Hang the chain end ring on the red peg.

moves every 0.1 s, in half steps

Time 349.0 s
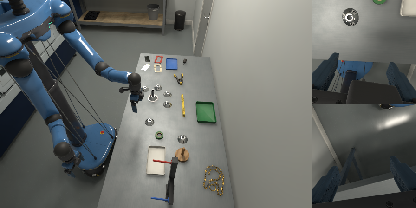C549 R384767349500600500522500597094e339731411 L469730439500600500478500402094e409691488

hold
B501498503
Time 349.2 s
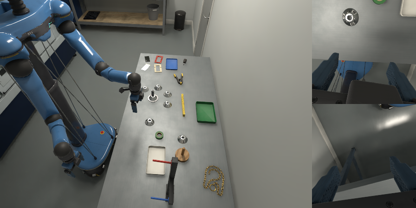C549 R384767349500600500522500598094e339731411 L469730439500600500478500402094e409691488

B503492510
B505485519
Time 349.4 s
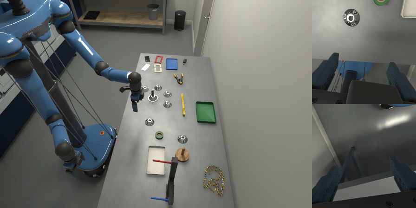C549 R387767348500600500520500598094e340731410 L470729441500600500480500402094e409691487

B508478528
B512470538
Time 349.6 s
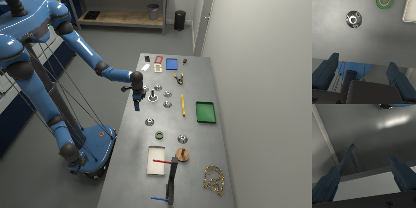C549 R394767346500600500515500599094e344731406 L473729442500600500485500401094e410691486

B515463546
B517458554
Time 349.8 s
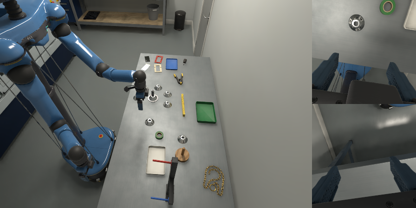C549 R403767344500600500510500600094e351731400 L476729444500600500490500400094e411691484

B519454560
B521450566
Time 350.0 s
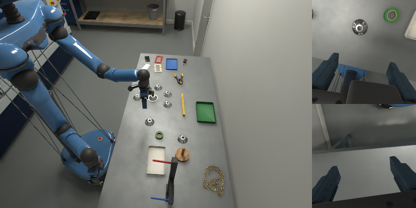C549 R422767341500600500498500600094e361731392 L483729449500600500502500400094e412691482

B523446571
B525443575
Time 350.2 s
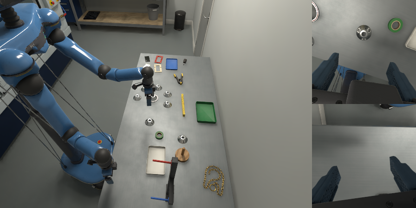C549 R441767340500600500486500599094e374731385 L488729455500600500514500401094e415691480

B526441577
L504502498 B526440578
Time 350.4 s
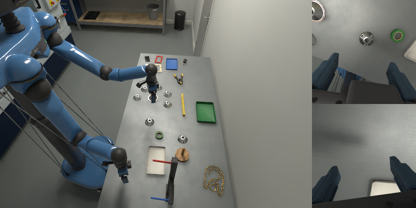C549 R460767342500600500475500597094e388731378 L494729461500600500526500403094e418691477

B526441578
B526442577
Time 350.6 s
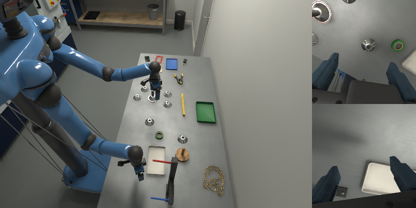C549 R475767345500600500466500594094e404731373 L498730466500600500534500406094e421691475

B524443574
B523446571
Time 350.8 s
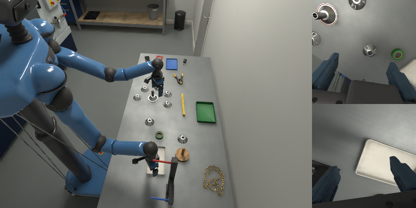C549 R494767350500600500455500589094e419731370 L501730474500600500545500411094e424691474

B521450566
B519454560
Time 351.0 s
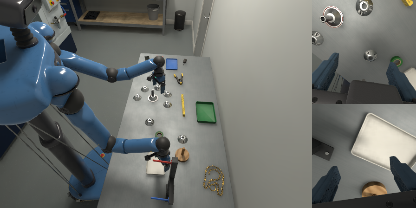C549 R512767359500600500444500583094e433731369 L504730483500600500556500417094e427691473

B517459553
B514465546
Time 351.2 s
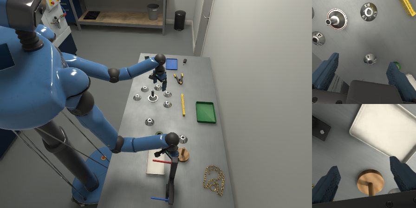C549 R521767364500600500439500579094e445731370 L506730487500600500561500421094e430691472

B511471538
B508477529
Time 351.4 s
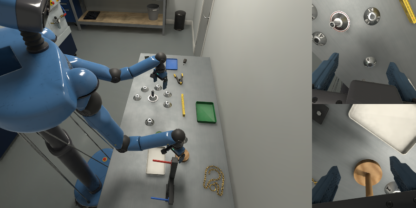C549 R531768371500600500433500575094e453731370 L507730492500600500567500426094e431691472

B506485519
R496496500 B503493509
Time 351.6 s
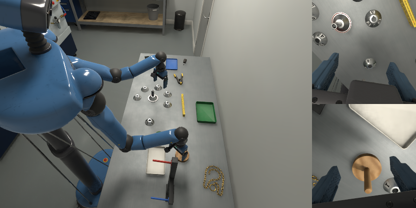C549 R534768373500600500432500573094e457731371 L507730494500600500569500427094e433691472

hold
hold
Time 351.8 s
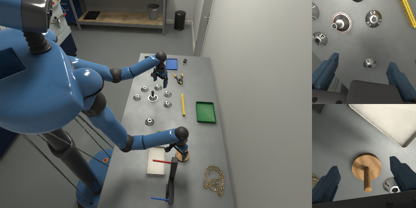C549 R534767373500600500431500573094e458731371 L507730494500600500569500427094e433691472

hold
hold
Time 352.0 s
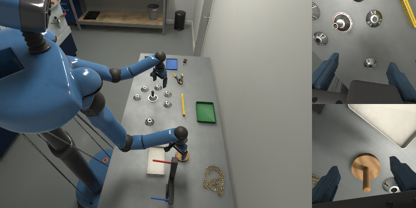C549 R534767374500600500431500573094e457731371 L506730494500600500569500427094e433691472

hold
R504500498500500500460
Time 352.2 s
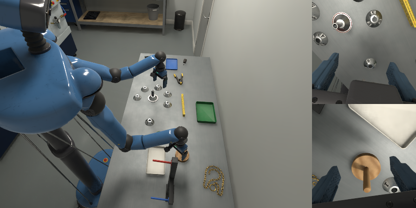C549 R534767373500600500431500573094e457731371 L506730494500600500569500427094e433691472

R510494493498498496460 L502494499501500497500
R518484487498498492460 L500484500502500495500
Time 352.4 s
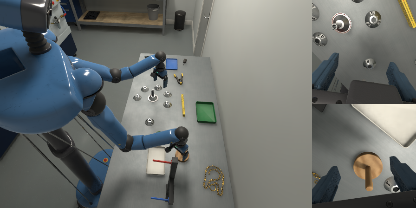C549 R536766372502600499431502572094e458731371 L507729494501600500569500427094e433692471

R531472476498496487500 L499472503504500489500
R545462465498494483500 L501462502504500485500
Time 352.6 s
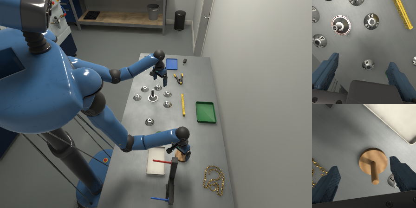C549 R540763369507600499430506571094e459731370 L507725495506600502568497427094e432693471

R560452454497492479500 L504452500506500480500
R570444447494490478500 L507444501508500476500
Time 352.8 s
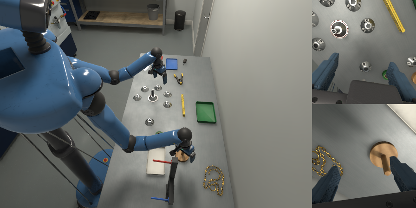C549 R545759365513599499429511569094e463729369 L507721495512599504568494427094e430695471

R573442445494490483500 L507438501508500474500
R572442446496490487460 L507436501508500474500
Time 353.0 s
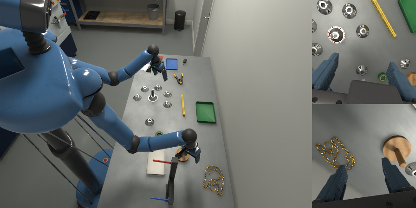C549 R553752359520598497427517566066e469727367 L508714495522597507567490427094e429697470

R570440447497490493464 L506436504508500474500
R568440447497490499500 L505438502508500476500
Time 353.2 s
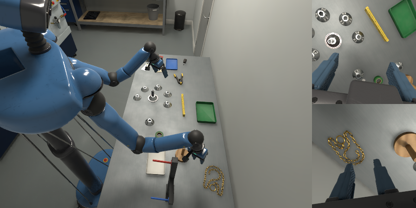C549 R563744352523597497424520562031e476723365 L509705495534593511566484426094e428698470

R568442447498490505500 L505448502506500480500
R565444447498490510500 L504458500505500482500
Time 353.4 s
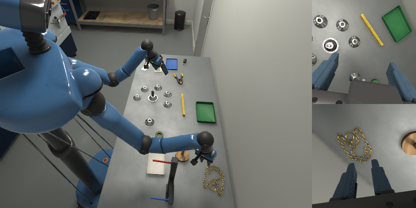C549 R571738346520598497421518559030e486717361 L509700495541590513564481426094e428699470

R567448446501490515500 L503470501503500488500
R566454444501490520500 L503482501501500493500
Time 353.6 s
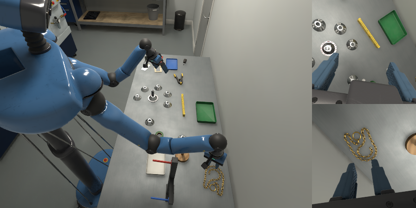C549 R578732340513599499418512556030e496708357 L510697495545588514564479426094e427699470

R560464449501492520500 L503490501501500497500
R551476458502494519500
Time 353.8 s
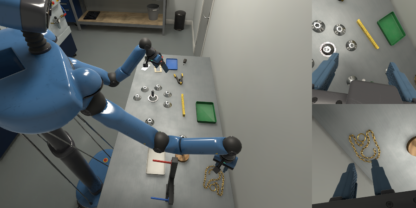C549 R583729335507600499416507554030e505696353 L510696495546588514563479426094e428699470

R536486469502494513500
R522492481501496506500
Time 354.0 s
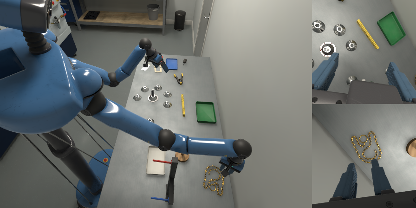C549 R588728332501600500414501551030e511685351 L510696495546588514563479426094e428699470

R509498491
R502498499500500500500
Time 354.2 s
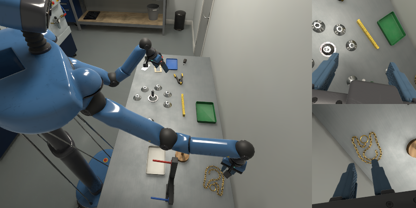C549 R589727331500600500414500551030e513682350 L510696495546588514563479426094e428699470

R498500501
hold
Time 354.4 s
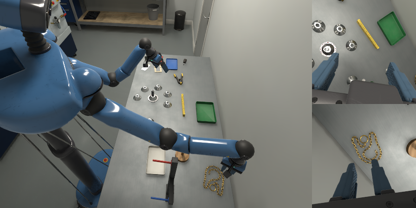C549 R589727331500600500414500551030e513682350 L510696495546588514563479426094e428699470

hold
hold
R500502500 L497502499
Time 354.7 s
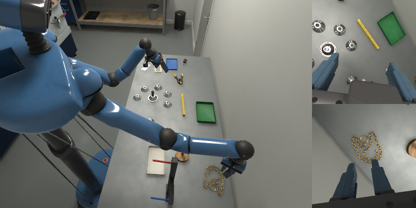C549 R589727331500600500414500551030e512682350 L510696495545588514563479426094e428699470

R500508500e501508502 L497508499e499512498
R498518501e501518502 L500518500e500522500
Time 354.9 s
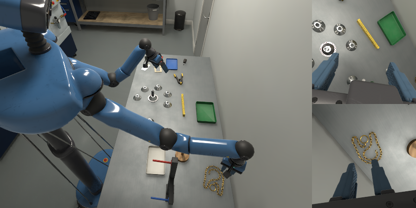C549 R589728331500600500414500551030e513683350 L510697495546588514563479426094e427700470

R498528501e501530502 L500528500e500530500
R500538500e500536500 L500538500e500538500
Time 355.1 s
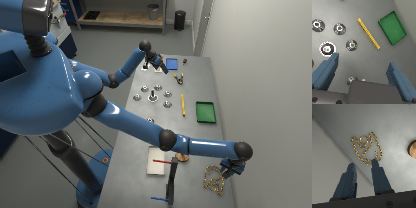C549 R589732331500600500414500551030e512686350 L510700495546588514563479426094e427703470

R500548500e500540500 L500546500e497544499
R500548500e500540500 L500546500e497544499
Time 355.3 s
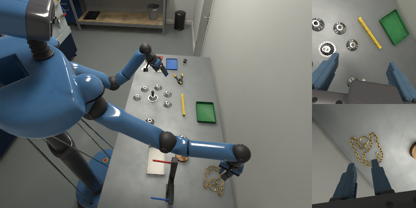C549 R589737331500600500414500551030e512691350 L510706495546588514563479426094e427708470

R500540500e500538500 L500542500e497542499
R500536500e500536500 L498538501e500540500
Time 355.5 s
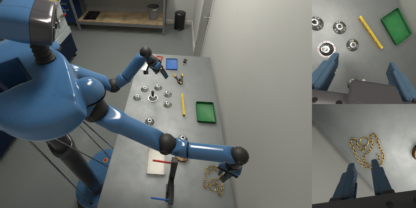C549 R589742331500600500414500551030e512695350 L510711495546588514563479426094e427713470

R498536501e500538500 L498538501e500540500
R498536501e500538500 L500536500e500538500
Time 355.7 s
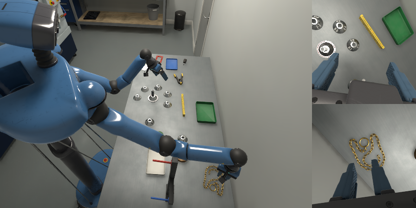C549 R589746331500600500414500551030e512699350 L510715495546588514563479426094e427717470

R500536500e500536500 L500534500e502538499
R500538500e502538499 L500536500e500540500
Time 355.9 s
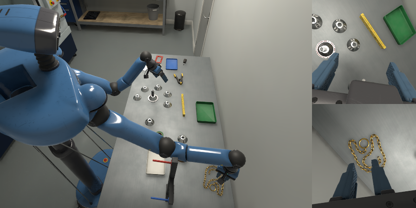C549 R589751331500600500414500551030e512704350 L510719495546588514563479426094e427721470

R499540498e500540500 L500540500e499542498
R499538498e500538500 L500538500e500540500
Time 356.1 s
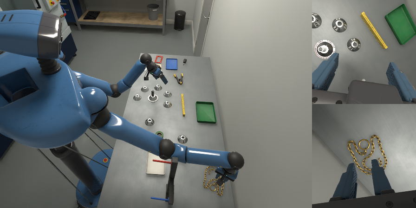C549 R589755331500600500414500551030e512708350 L510724495546588514563479426094e427726470

R500536500e500538500 L497536499e500540500
R498536501e501538502 L497538499e500540500
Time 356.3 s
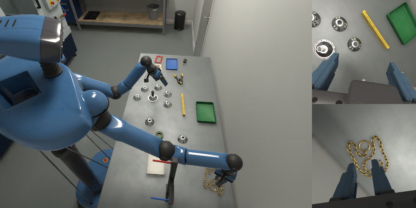C549 R589759331500600500414500551030e512712350 L510728495546588514563479426094e427730470

R498536501e500538500 L500538500e500538500
R500538500e500536500 L500536500e500538500
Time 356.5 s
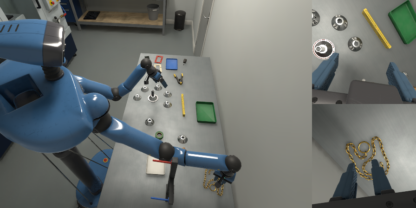C549 R589764331500600500414500551030e512717350 L510732495546588514563479426094e427734470

R500538500e500536500 L500536500e500540500
R500536500e500538500 L500538500e500540500
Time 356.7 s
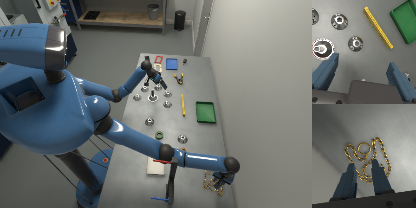C549 R589768331500600500414500551030e512721350 L510737495546588514563479426094e427739470

R500536500e500538500 L500538500e500540500
R498536501e500538500 L498536501e500540500
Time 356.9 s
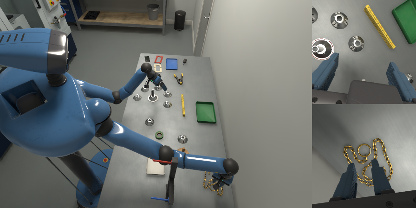C549 R589772331500600500414500551030e512725350 L510741495546588514563479426094e427743470

R498536501e500538500 L498536501e500538500
R499538498e500538500 L500538500e500540500
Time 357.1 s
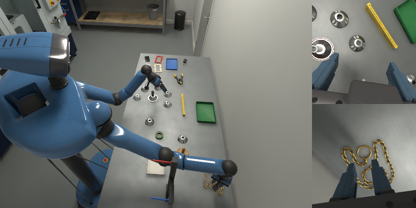C549 R589776331500600500414500551030e512730350 L510745495546588514563479426094e427747470

R499534498e502538499 L500534500e502538499
R500526500e503534501 L499524498e504532500
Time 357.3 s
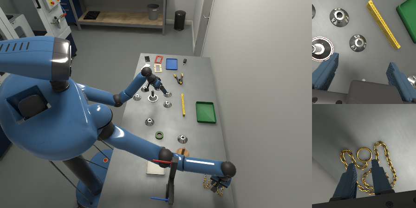C549 R589781331500600500414500551030e512734350 L510749495546588514563479426094e427752470

R500514500e503522501 L499514498e504520500
hold
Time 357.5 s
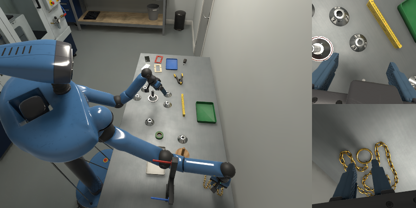C549 R589782331500600500414500551030e513737350 L510751495545588514563479426094e428754470

L498500501
hold
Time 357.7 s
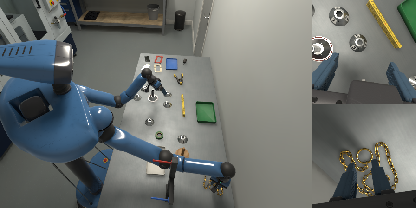C549 R589782331500600500414500551030e513737350 L510751495546588514563479426094e428754470

R498502501
hold
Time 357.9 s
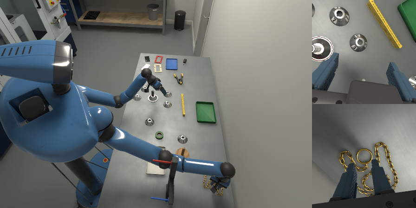C549 R589782331500600500414500551030e512737350 L510751495546588514563479426094e428754470

R500504500500500500494
R500510500
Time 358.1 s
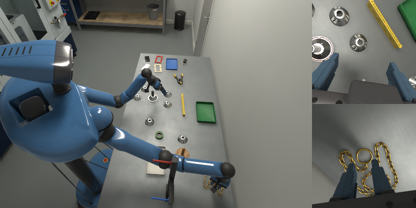C549 R589783331500600500414500551030e512737350 L510751495545588514563479426094e428754470

R498522501
R498536501498500501500
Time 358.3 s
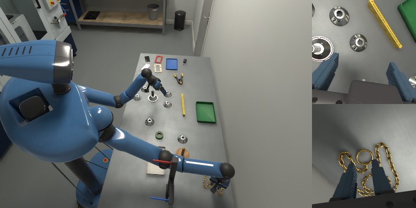C549 R589785331500600500414500551026e512738350 L510751495546588514563479426094e428754470

R500544500
R500538500
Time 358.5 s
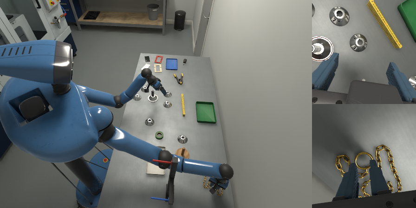C549 R589790331500600500414500551024e512738350 L510751495546588514563479426094e428754470

R500524500
R500510500
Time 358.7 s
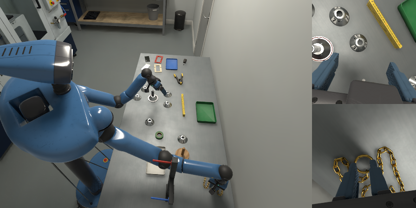C549 R589793331500600500414500551024e512739350 L510751495545588514563479426094e428754470

R498502501
hold
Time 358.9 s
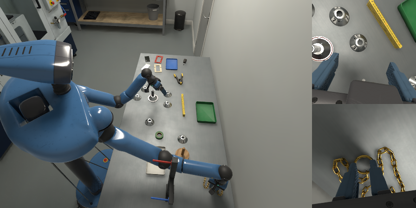C549 R589793331500600500414500551024e512739351 L510751495545588514563479426094e428754470

L500500500
hold
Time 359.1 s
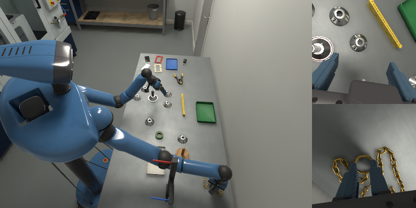C549 R589793331500600500414500551024e512739351 L510751495546588514563479426094e428754470

hold
hold
R500504500
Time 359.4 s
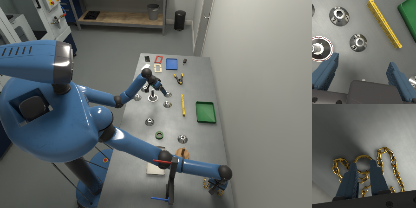C549 R589793331500600500414500551024e512739351 L510751495545588514563479426094e428754470

R500508500
R500508500
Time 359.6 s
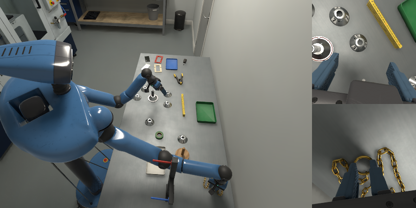C549 R589794331500600500414500551024e512739351 L510751495546588514563479426094e428754470

R500510500
R499510498
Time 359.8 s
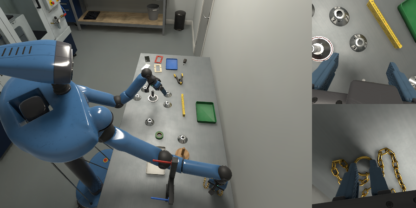C549 R589796331500600500414500551024e512739351 L510751495545588514563479426094e428754470

R497510499
R497514499
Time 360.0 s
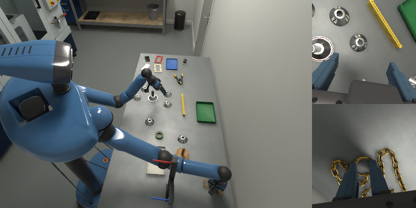C549 R589796331500600500414501551024e512739351 L510751495546588514563479426094e428754470

R500500500
hold
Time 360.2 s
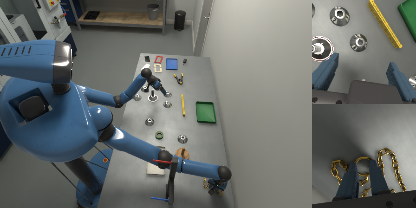C549 R589795331500600500414500551024e512739350 L510751495546588514563479426094e427754470

hold
hold
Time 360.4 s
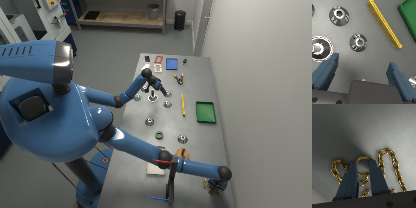C549 R589795331500600500414500551024e512739350 L510751495545588514563479426094e428754470

hold
hold
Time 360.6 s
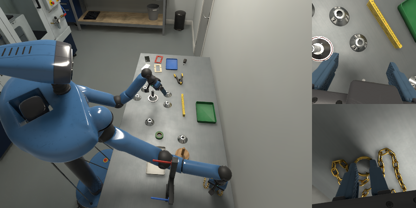C549 R589795331500600500414500551024e512739351 L510751495546588514563479426094e428754470

R498500501
R498500501500500500531
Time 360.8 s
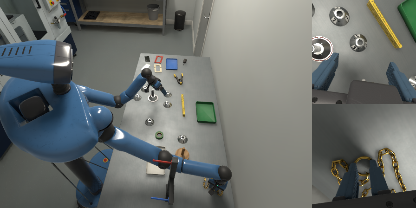C549 R589795331500600500414500551024e512739351 L510751495546588514563479426094e428754470

hold
hold
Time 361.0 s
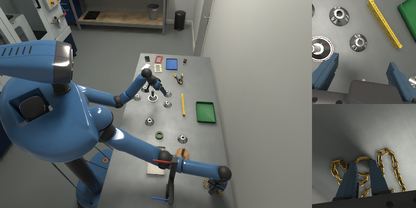C549 R589795331500600500414500551024e511739351 L510751495545588514563479426094e428754470

hold
hold
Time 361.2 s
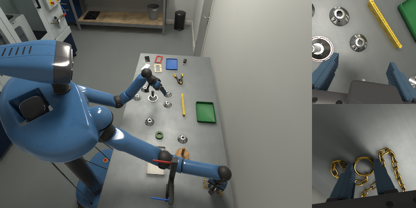C549 R589795331500600500414500551043e511739351 L510751495546588514563479426094e428754470

hold
hold
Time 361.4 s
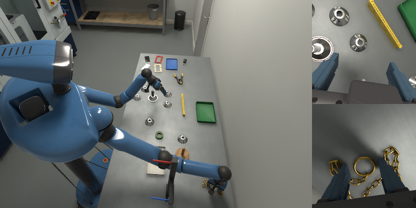C549 R589796331500600500414500551055e511739351 L510751495545588514563479426094e428754470

R500504500
R500508500
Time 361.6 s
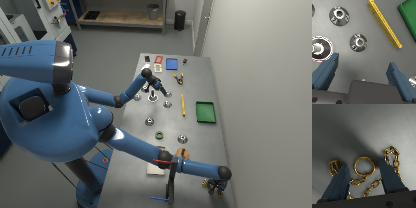C549 R589796331500600500414500551055e511739351 L510751495545588514563479426094e428754470

R500508500
R499506498
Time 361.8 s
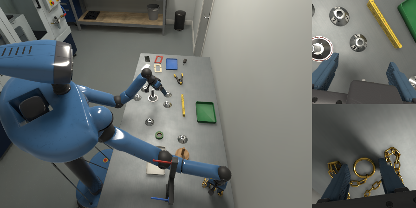C549 R589797331500600500414500551055e511739351 L510751495546588514563479426094e428754470

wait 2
R500504500500500500490
R500504500500500500490
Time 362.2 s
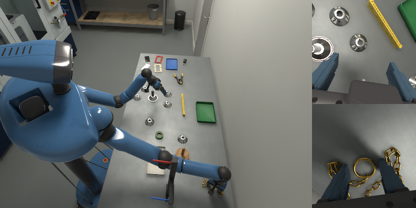C549 R589797331500600500414500551055e511739351 L510751495546588514563479426094e428754470

R500504500500500500490
hold
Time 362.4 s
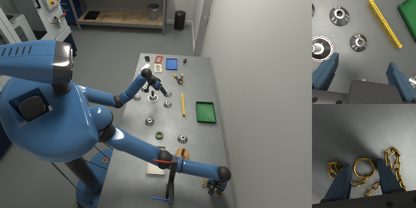C549 R589797331500600500414500551045e512739350 L510751495546588514563479426094e428754470

R500504500498500501460
R500504500498500501460
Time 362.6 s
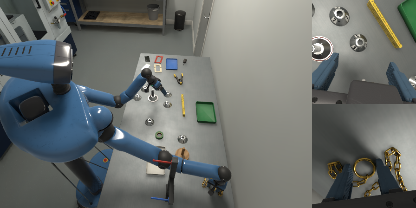C549 R589797331500600500414500551045e512739351 L510751495546588514563479426094e428754470

R500504500500500500460
hold
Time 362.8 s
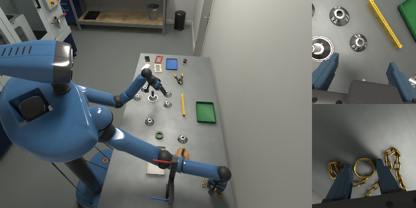C549 R589797331500600500414500551045e512739351 L510751495546588514563479426094e428754470

hold
hold
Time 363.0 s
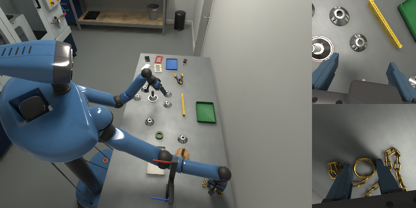C549 R589797331500600500414500551043e512739351 L510751495546588514563479426094e428754470

R500504500500500500460
R500504500500500500490
R499504498500500500490
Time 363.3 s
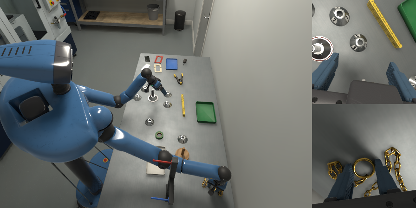C549 R589797331500600500414500551041e512739351 L510751495546588514563479426094e428754470

R500504500500500500490
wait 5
R500492500499500498500
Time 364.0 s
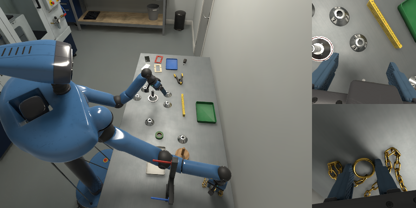C549 R589797331500600500414500551041e512739351 L510751495546588514563479426094e428754470

R500478500498500496500
R502464499497498490500
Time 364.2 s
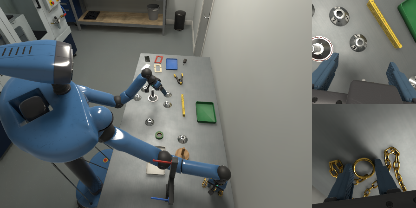C549 R589795331501600499414501551041e511741351 L510751495545588514563479426094e428754470

R500452500496494482500
R497432499492492475500
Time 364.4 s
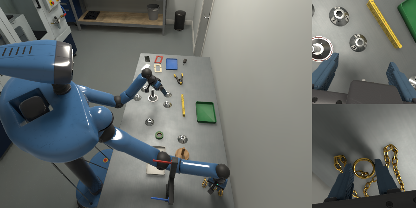C549 R589790331508600498413508549041e508746351 L510751495545588514563479426094e428754470

R498412501491490471500
R501402502490486469500
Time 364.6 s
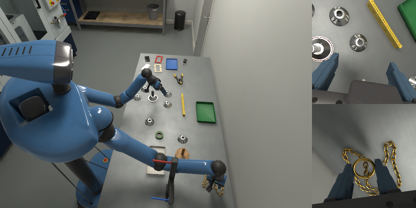C549 R589780331520598495413520545041e505751352 L510751495545588514563479426094e428754470

R501398502487486468500
R499394503487488468500
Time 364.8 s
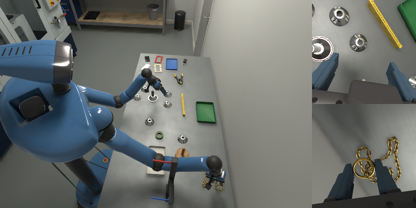C549 R589769331532594491414533539041e503753353 L510751495545588514563479426094e428754470

R500390504487488468500
R500390504486486471500
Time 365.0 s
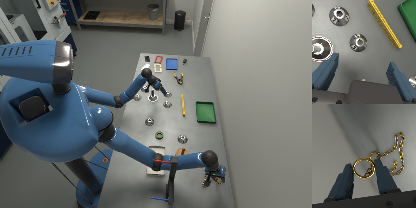C549 R589760332541590489416542535041e502754353 L510751495545588514563479426094e428754470

R500388504486486471500
R500388504484488472500
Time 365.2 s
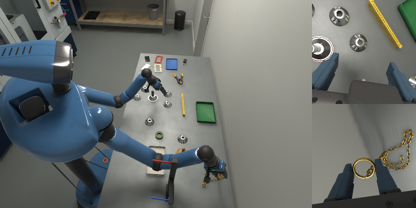C549 R589744332554583487421556526041e503753353 L510751495545588514563479426094e428754470

R500388504484490472500
R500388504484490472500
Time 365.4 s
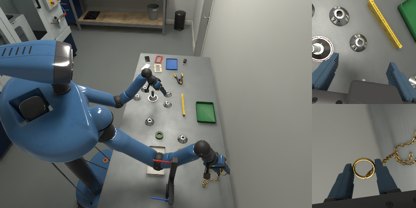C549 R589735333561577485425563521041e505751353 L510751495545588514563479426094e428754470

R500390504483490475500
R500388504484490476500
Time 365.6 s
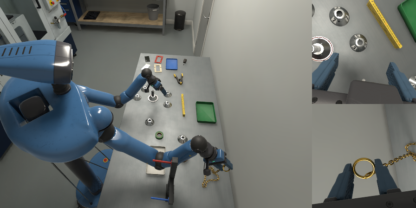C549 R589719333571568482433574512041e507748353 L510751495545588514563479426094e428754470

R498388505484490476500
R498388505482490477500
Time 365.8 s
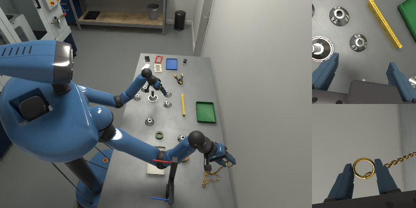C549 R589707334578560481440580505041e510744353 L510751495545588514563479426094e428754470

R498386505482490477500
R498386505483490479500
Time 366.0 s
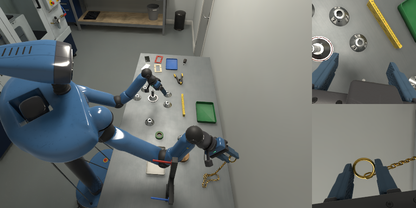C549 R589694334583552480447585497041e512738352 L510751495545588514563479426094e428754470

R498388505484490481500
R500388504484492481500
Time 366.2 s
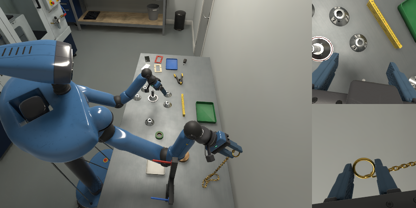C549 R589682335588544481453588490041e515732351 L510751495545588514563479426094e428754470

R500388504485492483500
R498388505485492483500
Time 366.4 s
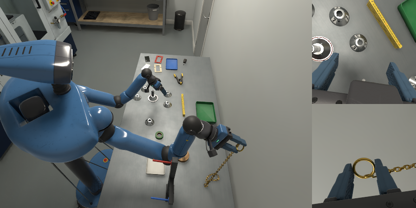C549 R589669336591537481459590483041e517725351 L510751495545588514563479426094e428754470

R496388506483492484500
R498388505484492485500
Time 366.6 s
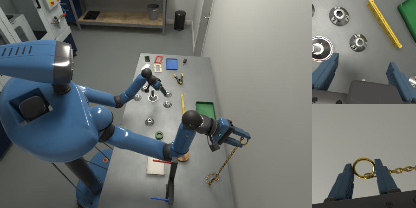C549 R589657336593531482466591476041e519717350 L510751495546588514563479426094e428754470

R498388505487494486500
R498390505488494488500
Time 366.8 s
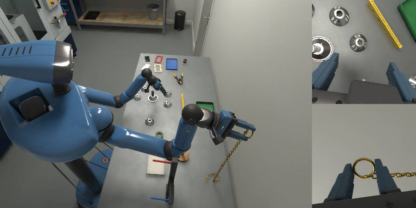C549 R589647337595527483469591472041e521708350 L510751495545588514563479426094e428754470

R496388506486494489500
R492390506486494489500
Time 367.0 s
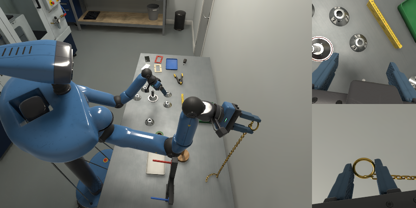C549 R589632337596521484475590465041e521699349 L510751495545588514563479426094e428754470

R487390511488494488500
R480392514489494490500
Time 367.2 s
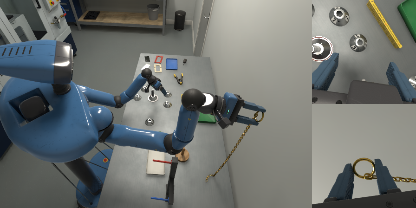C549 R588620338598516485479589460041e521690349 L510751495545588514563479426094e428754470

R469396519489496490500
R455404526488496488500
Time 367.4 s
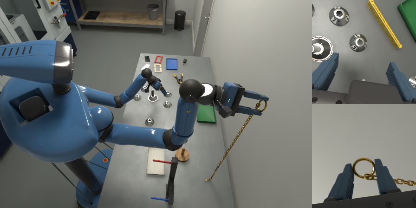C549 R585608340598512486483588456041e519681350 L510751495545588514563479426094e428754470

R442412532487496486500
R430426538488496484500
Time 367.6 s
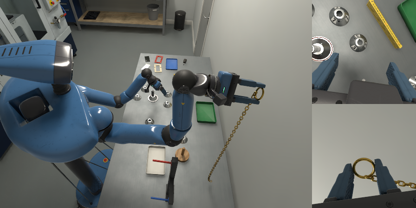C549 R578599344599507487488586451041e518674352 L510751495545588514563479426094e428754470

R420440541489496481500
R414456543490496478500
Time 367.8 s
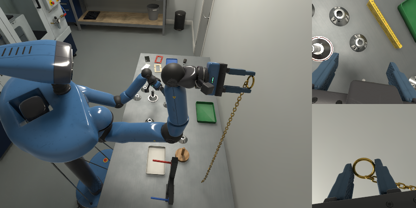C549 R569592348599499489495585447041e518672354 L510751495545588514563479426094e428754470

R416470542490498480500
R427484537491500486500
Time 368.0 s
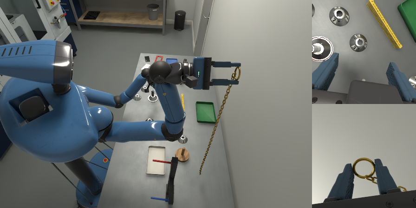C549 R560588353599490490502583444041e518672356 L510751495545588514563479426094e428754470

R440490531494498492500
R455496522
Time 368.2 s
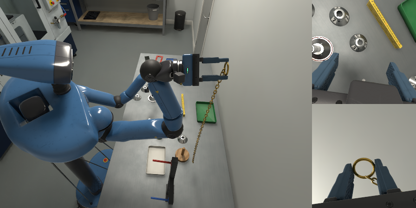C549 R553587357599487491505581442041e519671359 L510751495545588514563479426094e428754470

R471498514
R485498505500500500500
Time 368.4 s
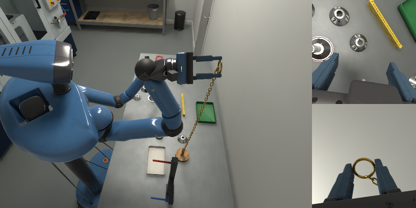C549 R549587358599487491506581441041e519670361 L510751495545588514563479426094e428754470

hold
hold
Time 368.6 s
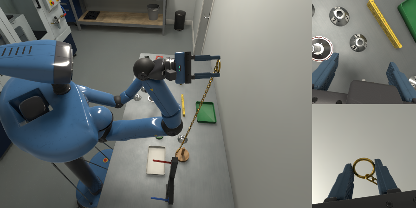C549 R549587359599487491506581441041e518670361 L510751495545588514563479426094e428754470

hold
B498501500
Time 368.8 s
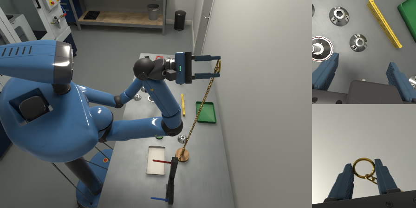C549 R549587358599487491506581441041e518670361 L510751495545588514563479426094e428754470

B492504500
B484508500
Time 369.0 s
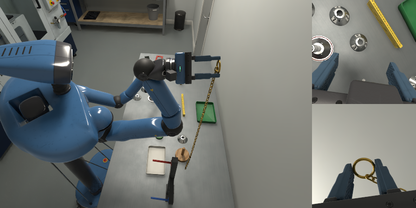C549 R549588358599487491505581441041e517670360 L510752495545588514563479426094e426754470

B476513501
B468517501
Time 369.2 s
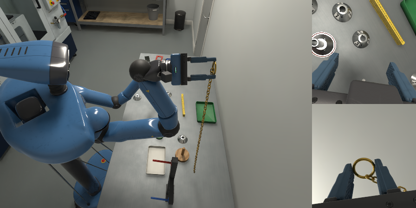C549 R544588357599487491505581441041e511670359 L504752494545588514564479426094e420754468

B461520501
B456523501
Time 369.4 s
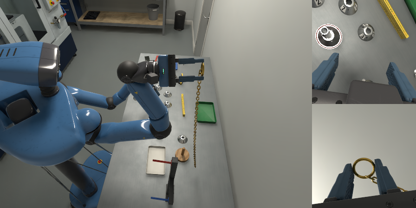C549 R533588354599487491506581441041e502670356 L494751491545588514564479426094e411754465

B451526501
B446528501
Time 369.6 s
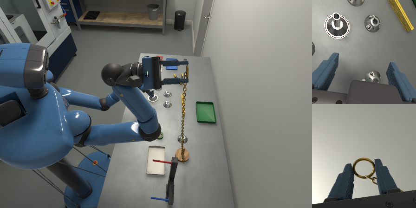C549 R521588351599487491506581441041e490670353 L482751488545588514564479426094e399754462

B443530501
B442531501
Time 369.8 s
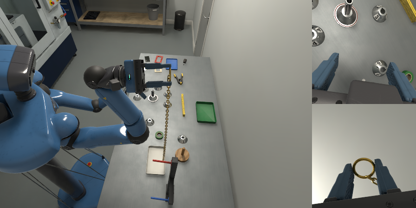C549 R508588348599487491506581441041e477670350 L468751484545588514564479426094e385754458

B441531502
B441530502
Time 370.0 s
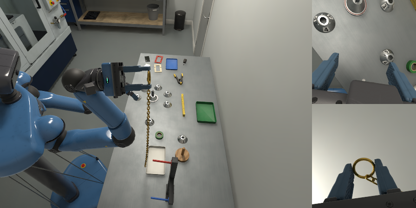C549 R492587344599487492506581441041e462670346 L452751480545588514564479426094e370754454

B443530501
B445529501
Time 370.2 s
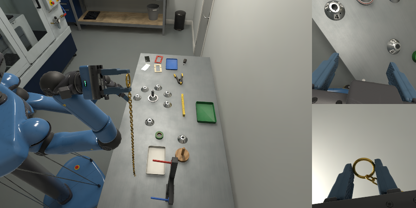C549 R482587341599487492506581441041e448670342 L441751477545588514564479426094e356754451

B449526501
B454523501
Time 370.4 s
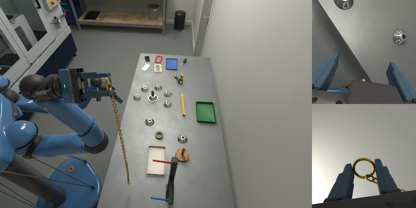C549 R465587337599486492506581441041e436670339 L425751473545588514564479426094e343754447

B461521501
B467518501
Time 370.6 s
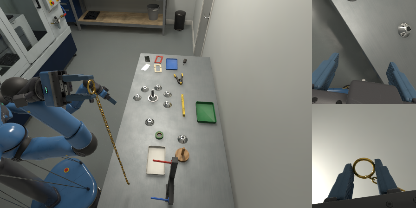C549 R455587334599486492507581442041e426670336 L415751470546588515564479426094e333754444

B474514500
B482509500
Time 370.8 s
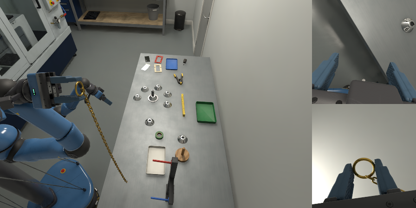C549 R449587332599486492507581441041e419670334 L408751468546588515564479427094e327754442

B491505500
hold
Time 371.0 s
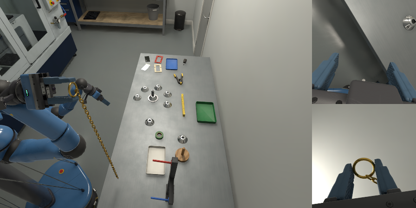C549 R446587331599486492507581442041e417670333 L405751468546588515564479427094e324754441

hold
hold
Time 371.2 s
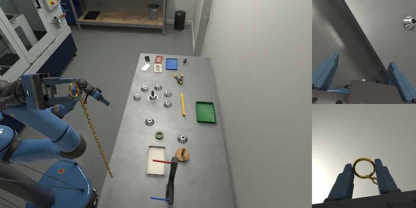C549 R447587331599487492506581441041e417670333 L406751468545588514564479426094e324754441

hold
R493496499
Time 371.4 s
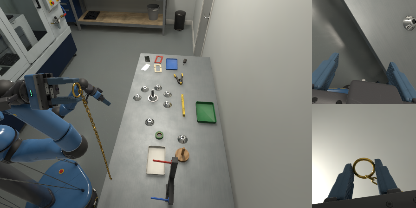C549 R448588332599487492506581441041e417670333 L407752468545588514565479427094e324754441

hold
hold
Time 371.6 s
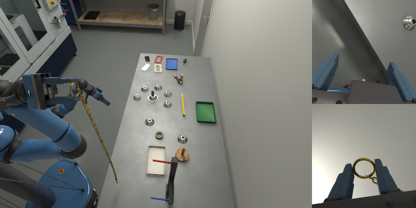C549 R447587332599487492506581441041e417670334 L406751468545588514564479427094e324754441

hold
hold
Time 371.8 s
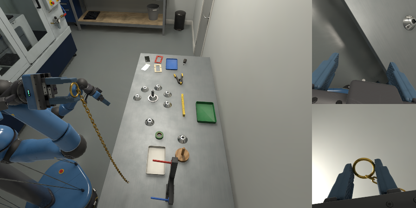C549 R447587332599487492506581441041e417670334 L406751468545588514564479427094e324754441

hold
R500508500
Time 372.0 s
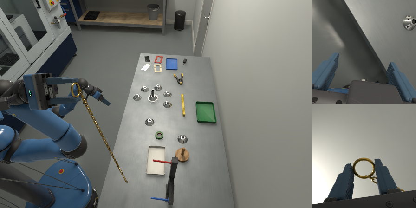C549 R447588332599487492506581441041e417670334 L406751468545588514564479427094e324754441

R504522498
R512542497498500501500
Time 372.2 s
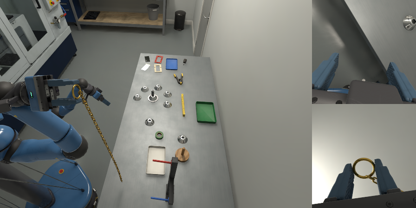C549 R448590332599486492506581441041e417673334 L406751468545588514564479427094e324754441

R519562498495500503500
R525580497489500505500
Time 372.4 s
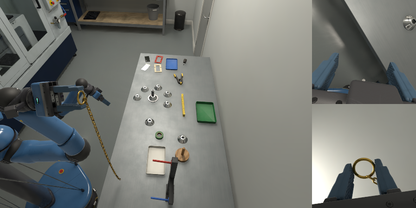C549 R450597331599487492506580440041e419679333 L406751468545588514564479427094e324754441

R528592498485500510500
R528596498481500511500
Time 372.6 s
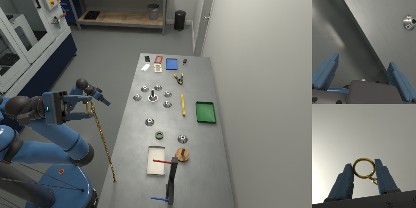C549 R453607331599490493503576435041e421689332 L406751468545588514564479427094e324754441

R527598496479500512500
R527598496476500514500
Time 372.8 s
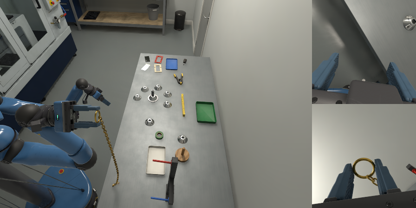C549 R456619331600494494500571429041e421698332 L406751468545588514564479427094e324754441

R529598495474500515500
R529600495476500514500
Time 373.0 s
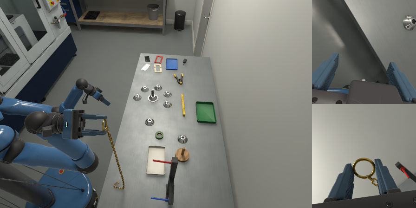C549 R459627330600498494497565424041e421708331 L406751468545588514564479427094e324754441

R528600498476500514500
R528598498475502512500
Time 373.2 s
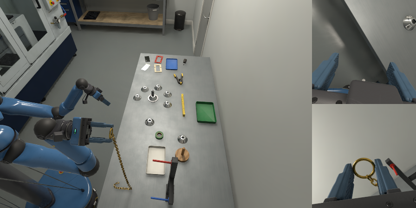C549 R463641330600503494493555417041e419718332 L406751468545588514564479427094e324754441

R527598496478502510500
R527598496483500510500
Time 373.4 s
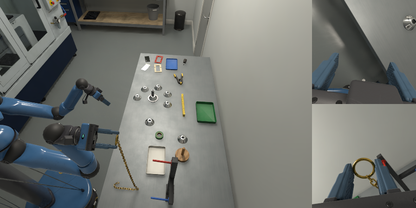C549 R466652329599507493490547412041e416728333 L406751468545588514564479427094e324754441

R529598495486500509500
R532594493491500504500
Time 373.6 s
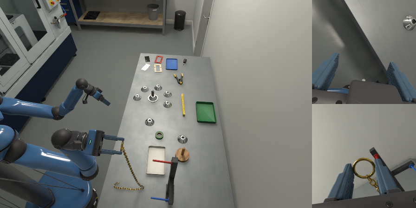C549 R469664329599510492489542410041e412738333 L406751468545588514564479427094e324754441

R535588494
R538574495
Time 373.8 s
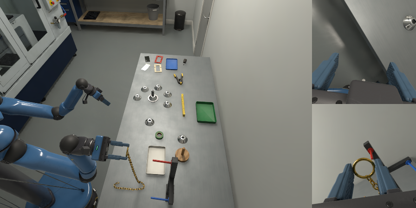C549 R473674328599510492489540409041e407747334 L406751468545588514564479427094e324754441

R539556497
R532536498
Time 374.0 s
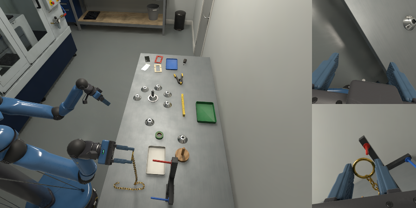C549 R478680328599510492489540409041e403752334 L406751468545588514564479427094e324754441

R521520499
R511508499
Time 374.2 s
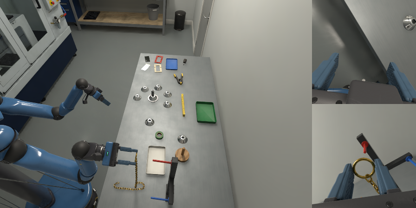C549 R481683328599510492489540409041e402754334 L406751468545588514564479427094e324754441

R502502499
hold
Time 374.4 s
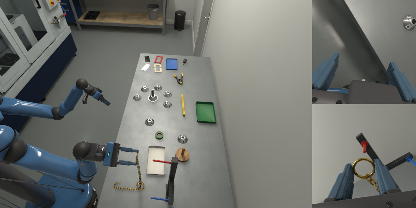C549 R481683328599510492489540409041e402754334 L406751468545588514564479427094e324754441

hold
hold
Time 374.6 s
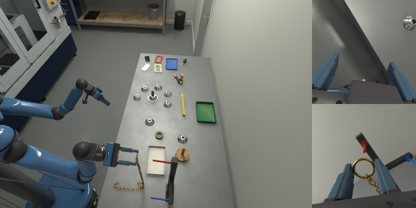C549 R481684328599510492489540409041e402755334 L406751468545588514564479427094e324754441

hold
R497496499
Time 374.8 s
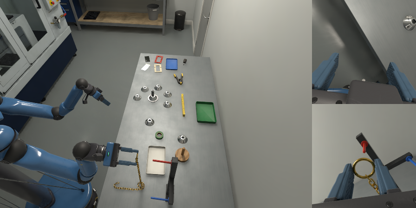C549 R481684328599510492489540409041e402754334 L406751468545588514564479427094e324754441

hold
hold
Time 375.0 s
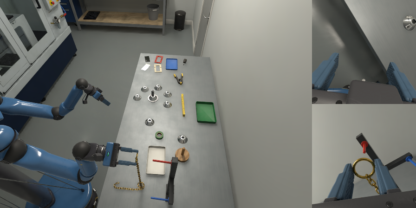C549 R481683328599510492489540409041e402754334 L406751468545588514564479427094e324754441

R500498500
hold
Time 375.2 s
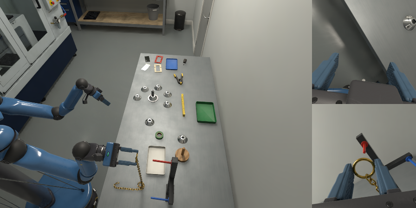C549 R481683328599510492489540409041e402754334 L406751468545588514564479427094e324754441

hold
hold
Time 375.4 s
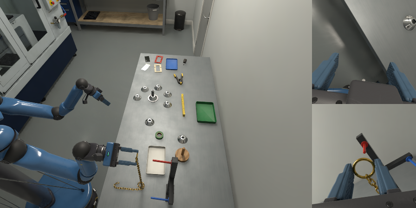C549 R481683328599510492489540409041e402754334 L406751468545588514564479427094e324754441

R506498499
R516498497
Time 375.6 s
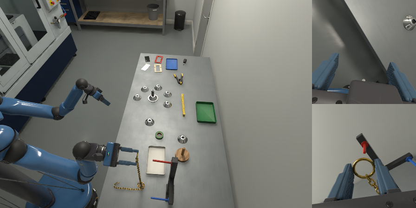C549 R482683328599510492489540409041e402754334 L406751468545588514564479427094e324754441

R528496493
R540496490500500500500
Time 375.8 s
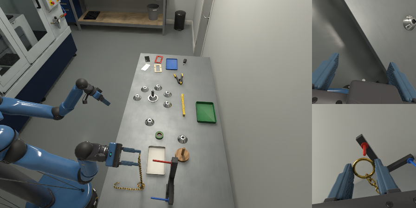C549 R485683327599510492489540409041e403753334 L406751468545588514564479427094e324754441

R547498491
R552500493500500500500
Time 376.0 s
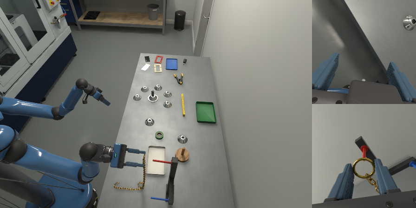C549 R490683326599511492488540409041e404751334 L406751468545588514564479427094e324754441

R553502495
R549502496500500500500
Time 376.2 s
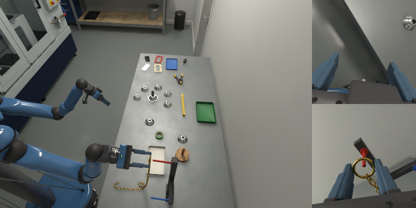C549 R496683325599511492488540409041e406749333 L406751468545588514564479427094e324754441

R545502496
R540504496
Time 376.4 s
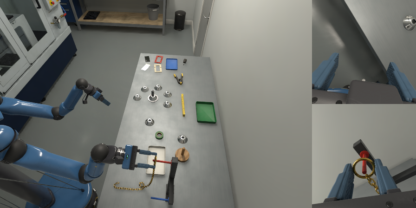C549 R502684325599512492488540409041e407748333 L406751468545588514564479427094e324754441

R534504497
R530506497
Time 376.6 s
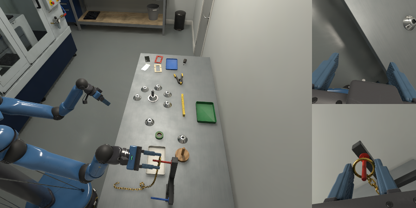C549 R506684324599511492488540409041e407746333 L406751468545588514564479427094e324754441

R521510499
R515512499
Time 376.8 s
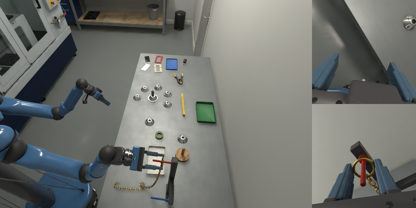C549 R509686324599511492488540409041e408746333 L406751468545588514564479427094e324754441

R506510499
R502506499
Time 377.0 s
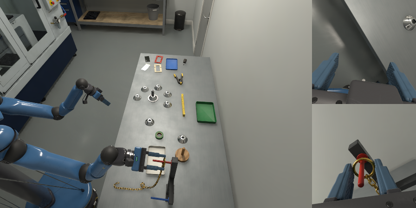C549 R510687324599511492488540409041e407747333 L406751468545588514564479427094e324754441

R500504500
hold
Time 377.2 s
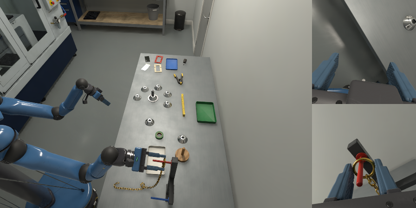C549 R510688324599511492488540409041e407747334 L406751468545588514564479427094e324754441

hold
hold
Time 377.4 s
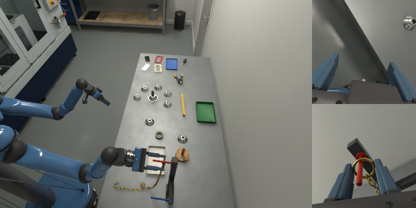C549 R510688324599511492488540409041e407747334 L406751468545588514564479427094e324754441

R497498499500500500521
hold
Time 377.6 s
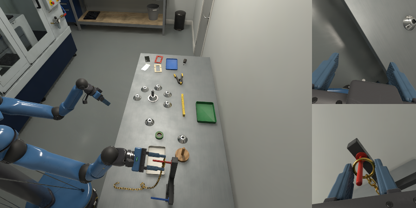C549 R510688324599511492488540409041e407747334 L406751468545588514564479427094e324754441

hold
R500498500
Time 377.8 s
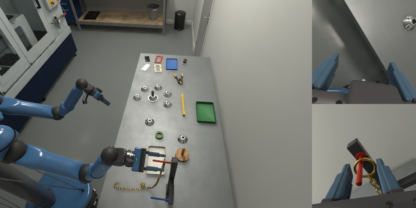C549 R510688324599511492488540409053e407747333 L406751468545588514564479427094e324754441

hold
hold
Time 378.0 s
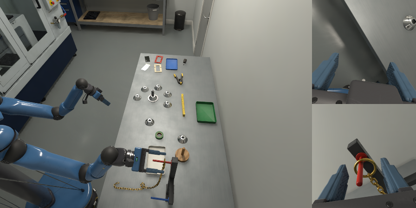C549 R510687324599511492488540409062e407747333 L406751468545588514564479427094e324754441

R496500500500500500532
R487498500
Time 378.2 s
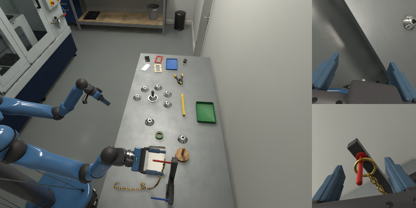C549 R509688324599511492488540409083e407747333 L406751468545588514564479427094e324754441

R472496502
R455494504
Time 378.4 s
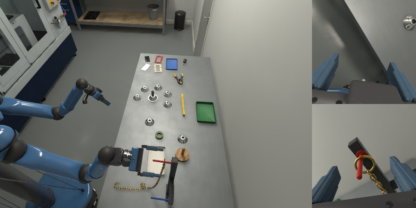C549 R507687324599511492488540409094e406748333 L406751468545588514564479427094e324754441

R440492504
R425490505
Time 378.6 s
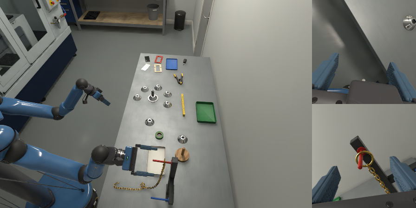C549 R498686325599511492488540409094e405751334 L406751468545588514564479427094e324754441

R415488508
R413490508
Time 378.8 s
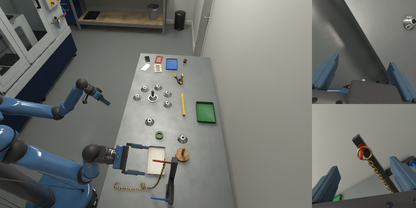C549 R488685326599511492488540409094e403753334 L406751468545588514564479427094e324754441

R419490508
R432492506
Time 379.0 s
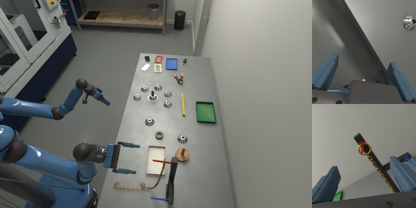C549 R482684326599511492488540409094e402755334 L406751468545588514564479427094e324754441

R446494504
R465496501
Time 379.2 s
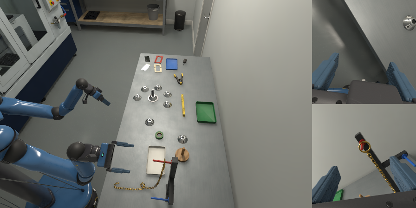C549 R474684327599511492488540409094e401755333 L406751468545588514564479427094e324754441

R480496501
hold
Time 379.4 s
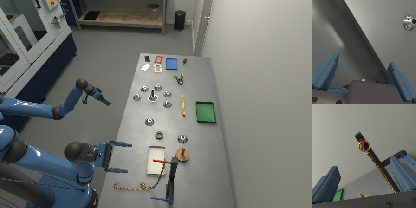C549 R473683327599511492488540409094e401755333 L406751468545588514564479427094e324754441

hold
R500500500
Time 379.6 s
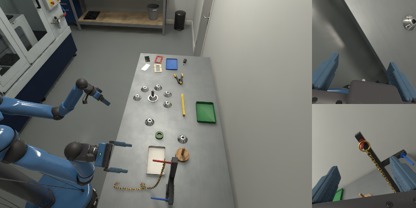C549 R473683327599511492488540409094e401755333 L406751468545588514564479427094e324754441

hold
hold
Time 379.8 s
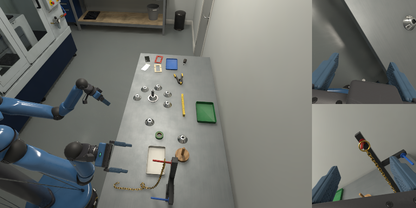C549 R473683327599511492488540409094e401755333 L406751468545588514564479427094e324754441

hold
hold
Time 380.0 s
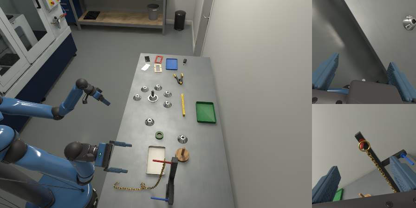C549 R473683327599511492488540409094e401755333 L406751468545588514564479427094e324754441

hold
hold
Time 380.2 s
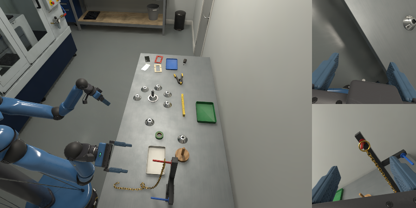C549 R473683327599511492488540409094e401755333 L406751468545588514564479427094e324754441

done
